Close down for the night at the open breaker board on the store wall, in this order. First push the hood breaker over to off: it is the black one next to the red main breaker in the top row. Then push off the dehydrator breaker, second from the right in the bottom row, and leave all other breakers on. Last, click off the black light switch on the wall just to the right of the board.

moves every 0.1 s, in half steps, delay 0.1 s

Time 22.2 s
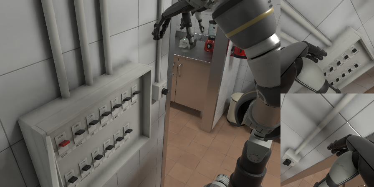C530 R559567509500600500418500558081t513490603i518589604m503590605r489590602l476588586e639556536 L525548408500600500582500442081t513510603i518411604m503411605r489410602l476412586e584566369

hold
L497510497499496502500t500497501i500503501m500504500r500504500l500503501
L491528490500488504500t500493501i500507501m500507500r500507500l500505503
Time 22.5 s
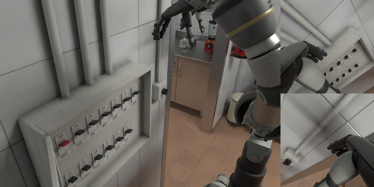C530 R559567509500600500418500558081t513490603i518589604m503590605r489590602l476588586e639556536 L525549407499600500582500443081t513510604i518412605m503411605r489411602l477413586e584567368

L485548478500478509500t500490501i500510501m500510500r500510500l500507504
L476564470500472511500t500489500i500510500m500510500r500510500l500506503
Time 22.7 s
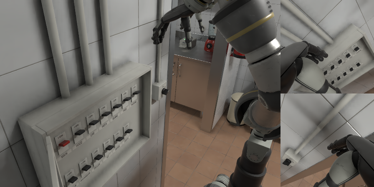C530 R559567509500600500418500558081t513490603i518589604m503590605r489590602l476588586e639556536 L524552406498600500585502448076t513505605i518417606m503416605r489416602l476416588e584568366

L471574466500470515500t500490500i500509500m500510500r500510500l500506503
L464580467501468518500t500490500i500505500m500503500r500506500l500505502
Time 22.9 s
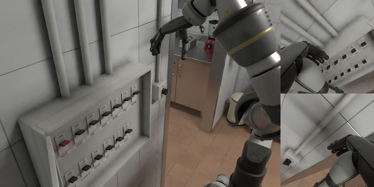C530 R559567509500600500418500558081t513490603i518589604m503590605r489590602l476588586e639556536 L520562401491600499591508460059t513497605i518425606m503424605r490424602l476421590e584578357

L460582467503470519500t500499500i500500499r500501500l500499500
L456582466504472521500t500499500i500501500m500502500r500501500l500501500
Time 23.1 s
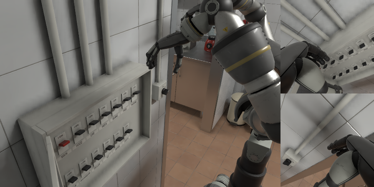C530 R559567509500600500418500558081t513490603i518589604m503590605r489590602l476588586e639556536 L516570398484599499595515471054t513493605i518427605m503425605r490426602l477423591e583587352

L453576468504478521500t500487499i500506500m500505500l500503501
L455566474502484520500t499500500i500502500m500501500l500501500e469590480
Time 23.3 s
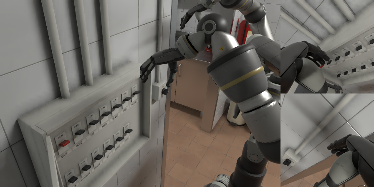C530 R559567509500600500418500558081t513490603i518589604m503590605r489590602l476588586e639556536 L512577395478598499595521478054t513493605i518427605m503426605r490426602l477424591e581592350

L458558477502486520500t500503500m500501500r500501500e493568482
L457556479504488521500e523546477
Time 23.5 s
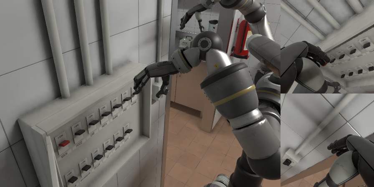C530 R558567508500600500418500558081t513490603i518589604m503590605r489590602l476588586e639556536 L506584392471596498594529484047t512489605i518430605m503428605r490427602l477427592e578603347

L453556477506490522500e544526475
L446562474505492524500
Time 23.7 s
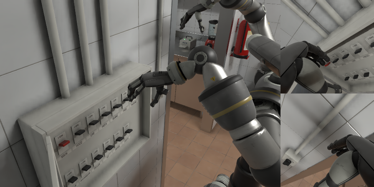C530 R559567509500600500418500558081t513490603i518589604m503590605r489590602l476588586e639556536 L501590390463593499592537488052t513492605i518428605m503428605r490427602l478427592e580608345

L436566472505494528500
L427568472508496532500e541508485
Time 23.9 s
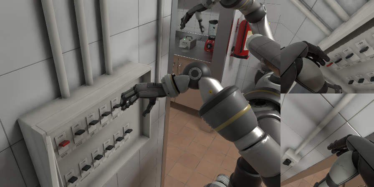C530 R559567509500600500418500558081t513490603i518589604m503590605r489590602l476588586e639556536 L493598387451587499587548492052t513493605i518428605m503428605r490427602l478427592e587611342

L424566473507500534500
L429558478505502533500
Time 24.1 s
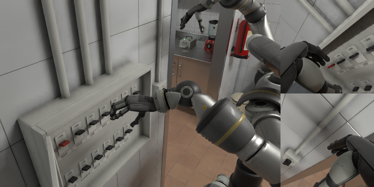C530 R559567509500600500418500558081t513490603i518589604m503590605r489590602l476588586e639556536 L484605384441581502580559494052t513493605i518428605m503428605r490428602l478427592e590612340

L438546482507504529500
L451538487505504524500
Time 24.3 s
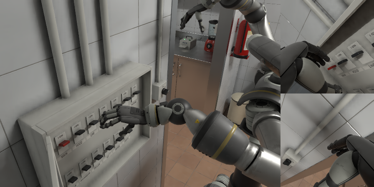C530 R559567509500600500418500558081t513490603i518589604m503590605r489590602l476588586e639556536 L479609382434575503575566494052t513493605i518428605m503428605r490428602l478427592e590613340

L465526491503504519500
L477514497501504512500
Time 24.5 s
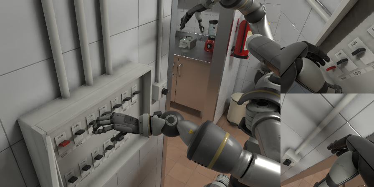C530 R559567509500600500418500558081t513490603i518589604m503590605r489590602l476588586e639556536 L474612381428569506569572494052t513493605i518428605m503428605r490428602l478427592e589616340

L490506498
hold
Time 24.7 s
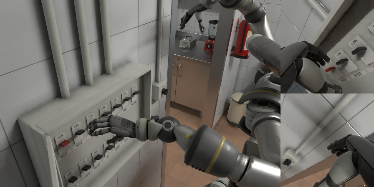C530 R559567509500600500418500558081t513490603i518589604m503590605r489590602l476588586e639556536 L472613381426567507567574494052t513493605i518428605m503428605r490428602l478427592e588618340

L500500500
L500500500
L492502503
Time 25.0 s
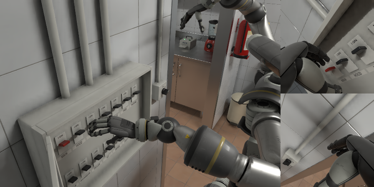C530 R559567509500600500418500558081t513490603i518589604m503590605r489590602l476588586e639556536 L472613381426567507567574494052t513493605i518428605m503428605r490428602l478427592e588618340

L478506506
L467508512
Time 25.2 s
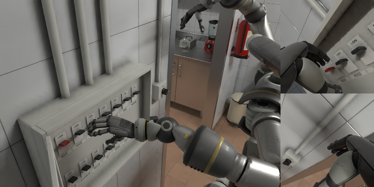C530 R559567509500600500418500558081t513490603i518589604m503590605r489590602l476588586e639556536 L469614381426567507567574494052t513493605i518428605m503428605r490428602l478427592e586618341

L462508518
L465510520
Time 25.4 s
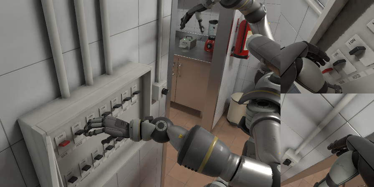C530 R559567509500600500418500558081t513490603i518589604m503590605r489590602l476588586e639556536 L465615383426567507567574494052t513493605i518428605m503428605r490428602l478427592e582619343

L474516515
L485520509
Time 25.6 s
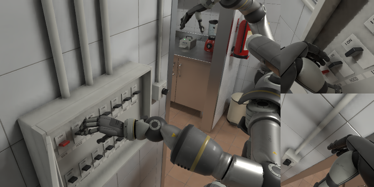C530 R559567509500600500418500558081t513490603i518589604m503590605r489590602l476588586e639556536 L463616385426567507567574494052t513493605i518428605m503428605r490428602l478427592e580619343

L495524502
L500526500
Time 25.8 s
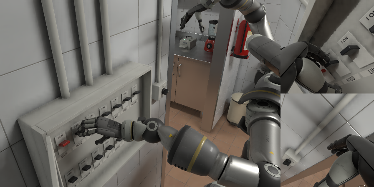C530 R559567509500600500418500558081t513490603i518589604m503590605r489590602l476588586e639556536 L462618385426567507566575494053t513493605i518428605m503427605r490428602l478427592e578620344

L500530500
L501526498
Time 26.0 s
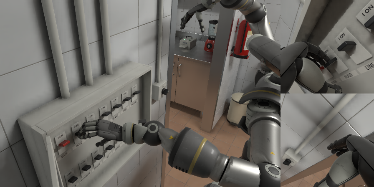C530 R559567509500600500418500558081t513490603i518589604m503590605r489590602l476588586e639556536 L462621385426567507566574494052t513493605i518428605m503428605r490428602l478427592e579620344

L511518496
L525514493500498500500
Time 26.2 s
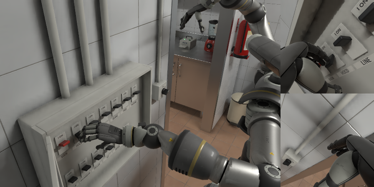C530 R558567509500600500418500558081t513490603i518589604m503590605r489590602l476588586e639556536 L462623385426567507567574494053t513493605i518427605m503428605r490428602l478427592e579621344

L538518493502498501500
L549526502
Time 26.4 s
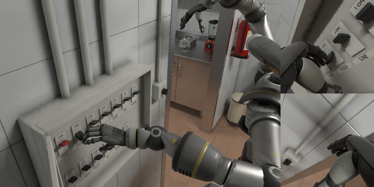C530 R559567509500600500418500558081t513490603i518589604m503590605r489590602l476588586e639556536 L467625384426567507566575495052t513493605i518427605m503428605r490428602l478427592e583621342

L562538518504498502500
L570548535503498503500
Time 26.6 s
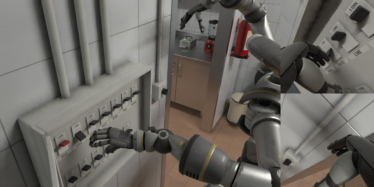C530 R559567509500600500418500558081t513490603i518589604m503590605r489590602l476588586e639556536 L471628385425566507566575495052t513493605i518428605m503428605r490428602l478427592e586622341

L568552549505498504500
L560552557505498502500
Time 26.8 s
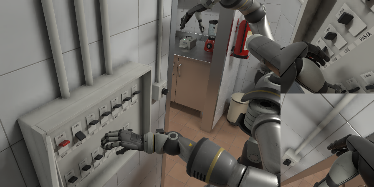C530 R559567509500600500418500558081t513490603i518589604m503590605r489590602l476588586e639556536 L481635391424565507565576498052t513493605i518428605m503428605r490428602l478427592e592626339

L553552563504498502500
L549552567504498502500
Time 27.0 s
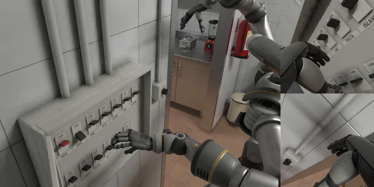C530 R559567509500600500418500558081t513490603i518589604m503590605r489590602l476588586e639556536 L487640397423564508564577499052t513493605i518428605m503428605r490428602l478427592e593628339

L547550573504498502500e474520508
L539548570504498502500
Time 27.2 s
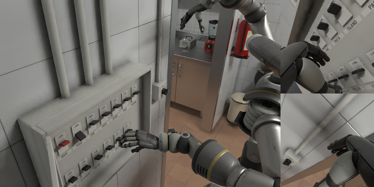C530 R559567509500600500418500558081t513490603i518589604m503590605r489590602l476588586e639556536 L491645403423563508563577501052t513493605i518428605m503428605r490428602l478427592e592629339

L529542563504498502500
L519534552
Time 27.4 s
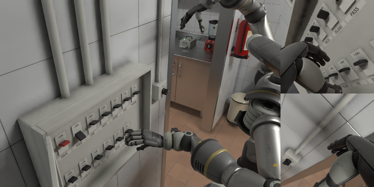C530 R559567509500600500418500558081t513490603i518589604m503590605r489590602l476588586e639556536 L495650412422562508562578503052t513493605i518428605m503428605r490428602l478427592e585631341

L511526540502500501500
L506516527
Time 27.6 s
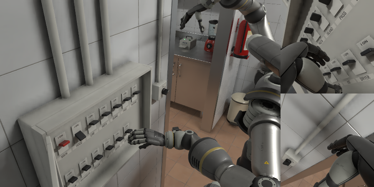C530 R559567509500600500418500558081t513490603i518589604m503590605r489590602l476588586e639556536 L496653416422562508562578503052t513493605i518428605m503428605r490428602l478427592e582631342

L503506512
hold
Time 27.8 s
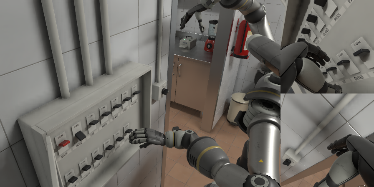C530 R559567509500600500418500558081t513490603i518589604m503590605r489590602l476588586e639556536 L497654418422562509562578504052t513493605i518428605m503428605r490428602l478427592e579630344

hold
L485504504500498500500
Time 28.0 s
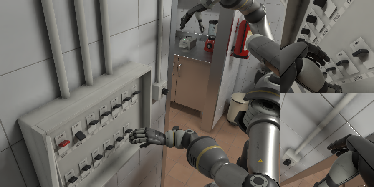C530 R559567509500600500418500558081t513490603i518589604m503590605r489590602l476588586e639556536 L497654418422562509562578504052t513493605i518428605m503428605r490428602l478427592e578630344

L469508511
L460508517500500500500
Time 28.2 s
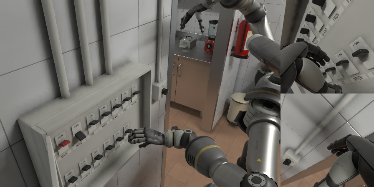C530 R559567509500600500418500558081t513490603i518589604m503590605r489590602l476588586e639556536 L494655419422562508562578504052t513493605i518428605m503428605r490428602l478427592e575630346

L463508519
L471512516
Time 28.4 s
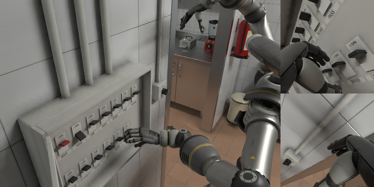C530 R559567509500600500418500558081t513490603i518589604m503590605r489590602l476588586e639556536 L490656421422562508562578504052t513493605i518428605m503428605r490428602l478427592e571629348

L483518510
L491524505
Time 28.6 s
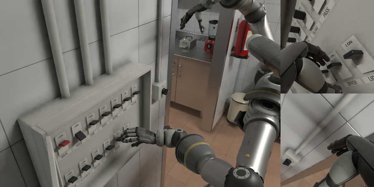C530 R559567509500600500418500558081t513490603i518589604m503590605r489590602l476588586e639556536 L488658423422562508562578504052t513493605i518428605m503428605r490428602l478427592e568629349

L497526501
L500530500
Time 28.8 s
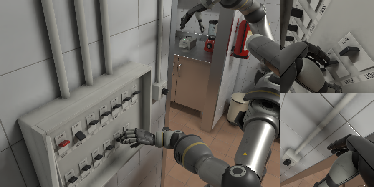C530 R559567509500600500418500558081t513490603i518589604m503590605r489590602l476588586e639556536 L487660423421561508562579504053t513493605i518428605m503426605r490428602l478427592e567629350

L501528498
L506520496
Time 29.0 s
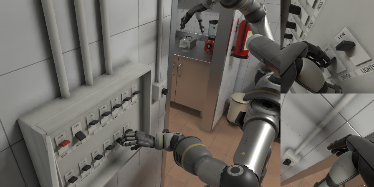C530 R559567509500600500418500558081t513490603i518589604m503590605r489590602l476588586e639556536 L487663423422561508562578504052t513493605i518428605m503428605r490428602l478427592e566629351

L517512492
L533512488499504506500
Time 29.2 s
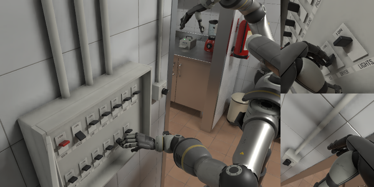C530 R559567509500600500418500558081t513490603i518589604m503590605r489590602l476588586e639556536 L489664422422561508562578504053t513493605i518427605m503428605r490428602l478427592e567629350

L547512488501510513500
L565510500504514521500
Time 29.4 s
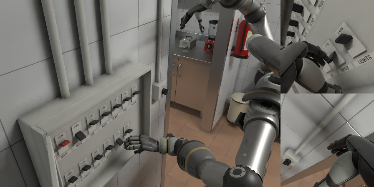C530 R559567509500600500418500558081t513490603i518589604m503590605r489590602l476588586e639556536 L494666421419558511558581502052t513493605i518428605m503428605r490428602l478427592e570629348

L578508521506516527500
L578502547507516523500e469496515
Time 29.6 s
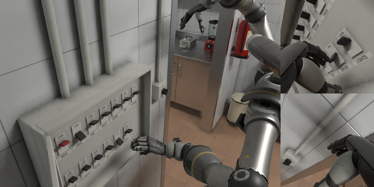C530 R559567508500600500418500558081t513490603i518589604m503590605r489590602l476588586e639556536 L502666423415549517550587501052t513493605i518428605m503428605r490428602l478427592e571629347

L569496567509516519500e443502536
L560492578512514516500
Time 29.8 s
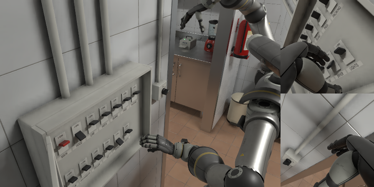C530 R559567508500600500418500558081t513490603i518589604m503590605r489590602l476588586e639556536 L510665430412542524544590501052t513493605i518428605m503428605r490428602l478427592e566629351

L554488582514512513500
L550486585513510510500
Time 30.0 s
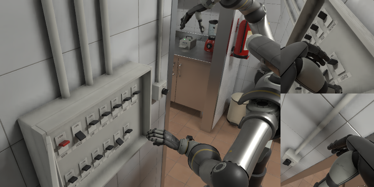C530 R559567509500600500418500558081t513490603i518589604m503590605r489590602l476588586e639556536 L516664439412536530539592504052t513493605i518428605m503428605r490428602l478427592e558632357

L547484586514510508500e433540573
L545484587513510506500
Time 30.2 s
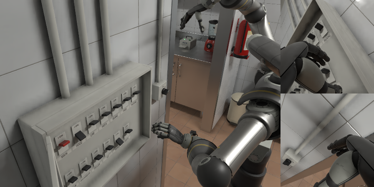C530 R559567509500600500418500558081t513490603i518589604m503590605r489590602l476588586e639556536 L520663446412533534537593506052t513493605i518428605m503428605r490428602l478427592e553633362

L542484588514508504500t500499500i500502500m500502500r500502500l499499499e449554582
L542480588515508505500t500495500i500506500m500505500r500505500l499502499e461564583
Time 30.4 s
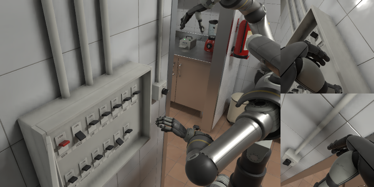C530 R559567509500600500418500558081t513490603i518589604m503590605r489590602l476588586e639556536 L526660458413528539535593511052t513493605i518429605m503429605r490428602l478427592e544641375

L542482588516508503500t500492500m500505500r500508500l499506499e476576581
L540482589519508502500t500496500i500505500m500505500r500505500l500508499e486582581
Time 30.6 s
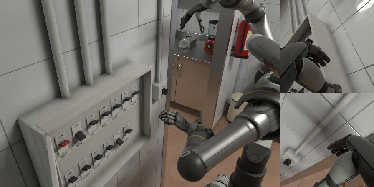C530 R559567509500600500418500558081t513490603i518589604m503590605r489590602l476588586e639556536 L531658468414525544535593515043t513489605i518433605m503432605r490432602l477431592e541650384

L540482589519508502500t500496500i500505500m500505500r500505500l500502500e498586584
L540482589520510500500t500496500i500505500m500505500r500504500l500503500e511586584
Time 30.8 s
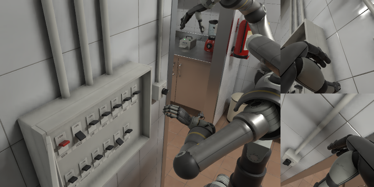C530 R559567509500600500418500558081t513490603i518589604m503590605r489590602l476588586e639556536 L534656475414522547535592520040t513487605i518435605m503434605r490435602l477434592e541654388

L539484587518510499500t500500499i500500501m500501500r500503500e523586582
L534486578518508499500t501490498i500505499m500503499e531580575
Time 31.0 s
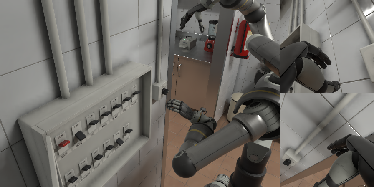C530 R559567509500600500418500558081t513490603i518589604m503590605r489590602l476588586e639556536 L539654487417518552536590526034t513485604i518437605m503438605r490438602l477436592e543668402

L528488567516506498500t500499500i500501500m500501500e536568564
L520490550513506499500t500495500i500504500m500502500e534552548
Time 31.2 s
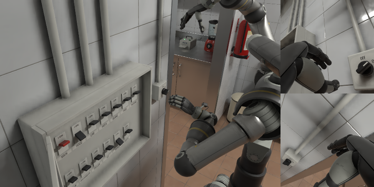C530 R559567509500600500418500558081t513490603i518589604m503590605r489590602l476588586e639556536 L542653493417516554537588530029t513481604i518440605m503438605r490438602l477436592e545673406

L515494535510504498500t499503501i500499501m500500501e528538532
L508498517i500499500e517522516
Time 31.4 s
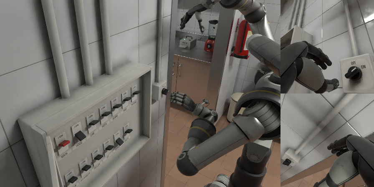C530 R559567509500600500418500558081t513490603i518589604m503590605r489590602l476588586e639556536 L544652499419514556538586534028t513480604i518440606m503439605r490438602l477437592e550681414

Lm500499500
L500500500t500501500
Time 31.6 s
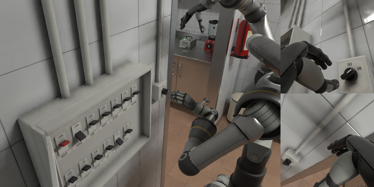C530 R559567509500600500418500558081t513490603i518589604m503590605r489590602l476588586e639556536 L544652500419514557539586534031t513483605i518439605m503438605r490438602l477437592e551681414

hold
L498500504501500503500t500498500i500502500m500502500r500502500l500502500
L488502523507500510500t500495500i500505500m500505500r500505500l500505500
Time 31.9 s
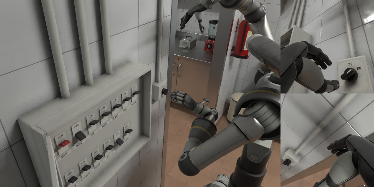C530 R559567509500600500418500558081t513490603i518589604m503590605r489590602l476588586e639556536 L544652500419514557539586534032t513483605i518439605m503438605r490438602l477437592e551681414

L475502542511502516500t500497500i500502500m500503500
L468500543511502516500t500494499i500503500
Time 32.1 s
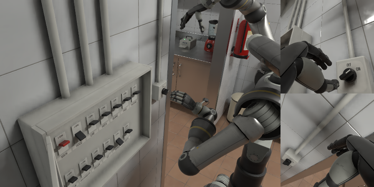C530 R559567508500600500418500558081t513490603i518589604m503590605r489590602l476588586e639556536 L543652502418511557536586536028t513481605i518441605m503440605r490440602l477439592e551681416

L468498534508500512500t500499500m500501500
L478500521t500497500i500505500m500505500r500504500l500504500
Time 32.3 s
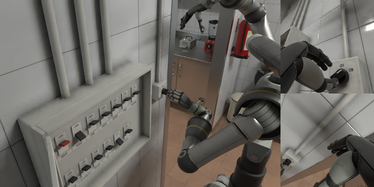C530 R559567509500600500418500558081t513490603i518589604m503590605r489590602l476588586e639556536 L539651507418502558530587540023t513477604i518443605m503442605r490443602l477441592e550681419

L486500511502500501500t500497500i500505500r500505500l500505500e493492510
L493500506t500496500i500505500m500505500r500505500l500505500
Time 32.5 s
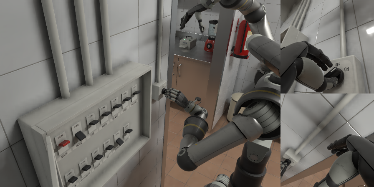C530 R559567509500600500418500558081t513490603i518589604m503590605r489590602l476588586e639556536 L537651509418500557529587541019t513477604i518446605m503445605r490445602l477443592e550680420

L497500503t500496500i500505500m500505500r500505500l500505500
L500500500501500498500t500496500i500505500m500505500r500505500l500505500
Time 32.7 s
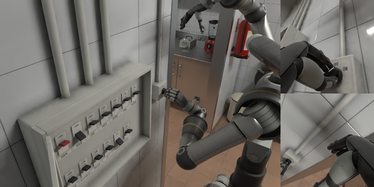C530 R559567509500600500418500558081t513490603i518589604m503590605r489590602l476588586e639556536 L536651510418500557529587541014t513474604i518449605m504448605r490448602l477447592e550680421

L498500499506500496500t500496500i500501500m500506500r500505500l500505500
L500502500518500488500t500496500m500504499r500506500l500505500
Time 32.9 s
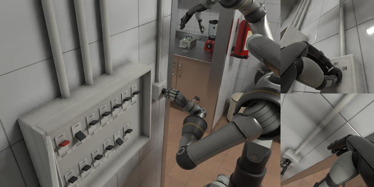C530 R559567509500600500418500558081t513490603i518589604m503590605r489590602l476588586e639556536 L536651510418500557529586542009t513472604i518451606m503450606r490451602l477450592e550680421

L499502502533500475500t499500500i500502499m500502499r500501500l500505500
L501500503557502459500t500492497i500507498m500504498r500503499l500504500e568562545
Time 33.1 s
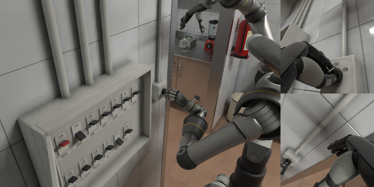C530 R559567508500600500418500558081t513490603i518589604m503590605r489590602l476588586e639556536 L536651510418500557534580549008t513471605i518450606m503450606r489453603l477453592e552683424

L501500503576500446500t502485494i499510497m500507497r500503499e610586563
L500502500586500439500t504480492i499511496m500509496r501505498e616574575
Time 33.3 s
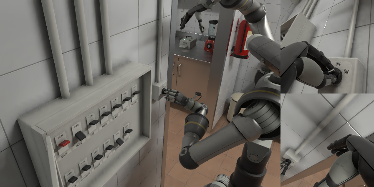C530 R559567508500600500418500558081t513490603i518589604m503590605r489590602l476588586e639556536 L536651510419500558547559566007t511471604i518453605m503449606r489453603l477456592e563692430

L500502500588500438500m500510496
L500502500589500436500i500512495
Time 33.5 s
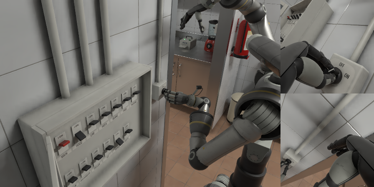C530 R559567509500600500418500558081t513490603i518589604m503590605r489590602l476588586e639556536 L536651510418500558556524579006t512469604i517452605m503450606r489454602l477456592e574697438

L500502500583500440500e569510567
L501502503560500457500m501509496r500502499
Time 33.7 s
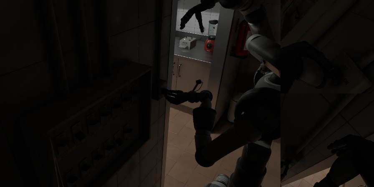C530 R559567508500600500418500558081t513490603i518589604m503590605r489590602l476588586e639556536 L535651509418500558558493581005t513469604i518452605m503450606r490455602l477456592e578698442

L501502503535500474500t502486495i499508497m501507497r500501500e516496524
L501502503519500486500t502495499i499502500m500504499r500501500
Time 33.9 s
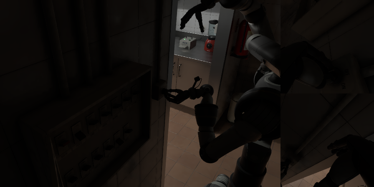C530 R559567508500600500418500558081t513490603i518589604m503590605r489590602l476588586e639556536 L535651509418500557553461575006t511470604i519454605m503448607r489454602l477456592e584698448

L501502503510500493500t502500500i500498500m499502499
L503502503m499501499r500500499l500499500
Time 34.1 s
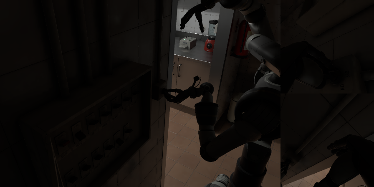C530 R559567508500600500418500558081t513490603i518589604m503590605r489590602l476588586e639556536 L535651509418500557551456573008t510471604i518454605m504448607r489454603l477456592e584698449

L503502503t503498499i500499500m499503499r500502499l500501500
L507500499503502497500m500503499r500501499l500499500
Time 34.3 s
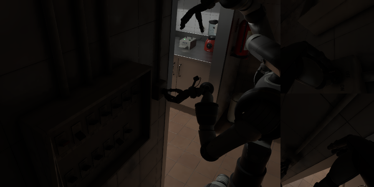C530 R559567509500600500418500558081t513490603i518589604m503590605r489590602l476588586e639556536 L535651509418500557551455573010t511472604i519452605m503446607r489454602l477456592e584698449

L514500493t502500499i500498500m500501499r501498500l500497500
L529500484t502504500i500493500m500498498r501493500l501495500e506506492
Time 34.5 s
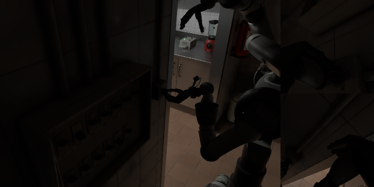C530 R558567509500600500418500558081t513490603i518589604m503590605r489590602l476588586e639556536 L536651509418500558551453572011t512472604i519452605m503446607r489454602l477456592e585698449

L545500472500500500500t501509500i500490500m500494498r501489500l500490500e511510485
L557500459t500512500i499488500m500492497r500487500l498485500e521514481
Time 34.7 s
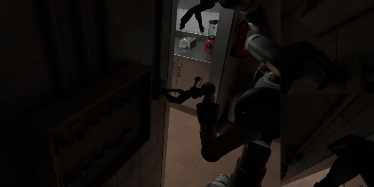C530 R559567509500600500418500558081t513490603i518589604m503590605r489590602l476588586e639556536 L538651507418500558551453572014t513473604i519450605m503444607r490451602l478453592e585699448

L561500455t499511500i499489500m500491499l498483500e538518482
L554500460t500511500i499489500m500491500r500489500l500486500e541516485
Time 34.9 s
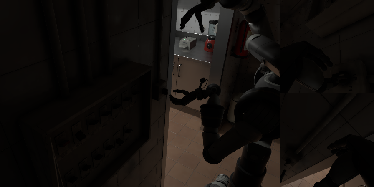C530 R559567509500600500418500558081t513490603i518589604m503590605r489590602l476588586e639556536 L546651502418500558551453572030t513482604i518440605m503438605r490441602l476442592e590702445

L543500471t500510500i500489500m500491501r500488500l501487500e529510489
L524500484i500493500
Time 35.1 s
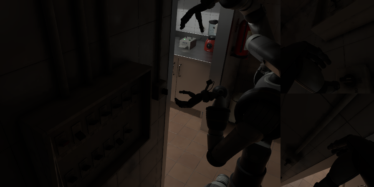C530 R559567509500600500418500558081t513490603i518589604m503590605r489590602l476588586e639556536 L552651498418500558551453572043t513489604i518433605m503433605r490435602l476432592e593703443

L507500494
hold
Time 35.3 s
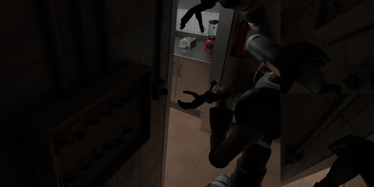C530 R559567509500600500418500558081t513490603i518589604m503590605r489590602l476588586e639556536 L554651497418500558551453572052t513493604i518429605m503429605r490429602l477426592e594703443

Ll500499500
hold
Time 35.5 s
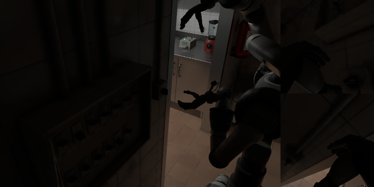C530 R559567509500600500418500558081t513490603i518589604m503590605r489590602l476588586e639556536 L554651497418500558551453572053t513494604i518428605m503428605r490428602l477426592e594703443

hold
Ll500499500
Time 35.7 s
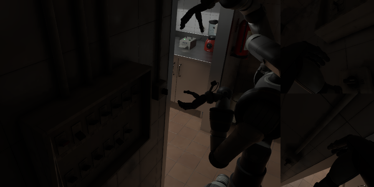C530 R559567509500600500418500558081t513490603i518589604m503590605r489590602l476588586e639556536 L554651497418500558551453572053t513494604i518428605m503428605r490428602l477425592e594703443

hold
hold
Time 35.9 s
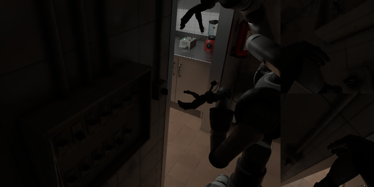C530 R559567509500600500418500558081t513490603i518589604m503590605r489590602l476588586e639556536 L554651497418500558551453572053t513494604i518428605m503428605r490428602l477425592e594703443

hold
Ll500501500
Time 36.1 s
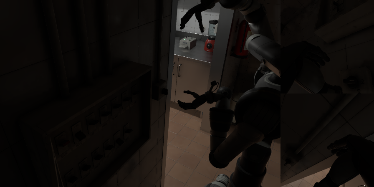C530 R559567509500600500418500558081t513490603i518589604m503590605r489590602l476588586e639556536 L554651497418500558551453572053t513494604i518428605m503428605r490428602l477424592e594703443

hold
Ll500501500
done
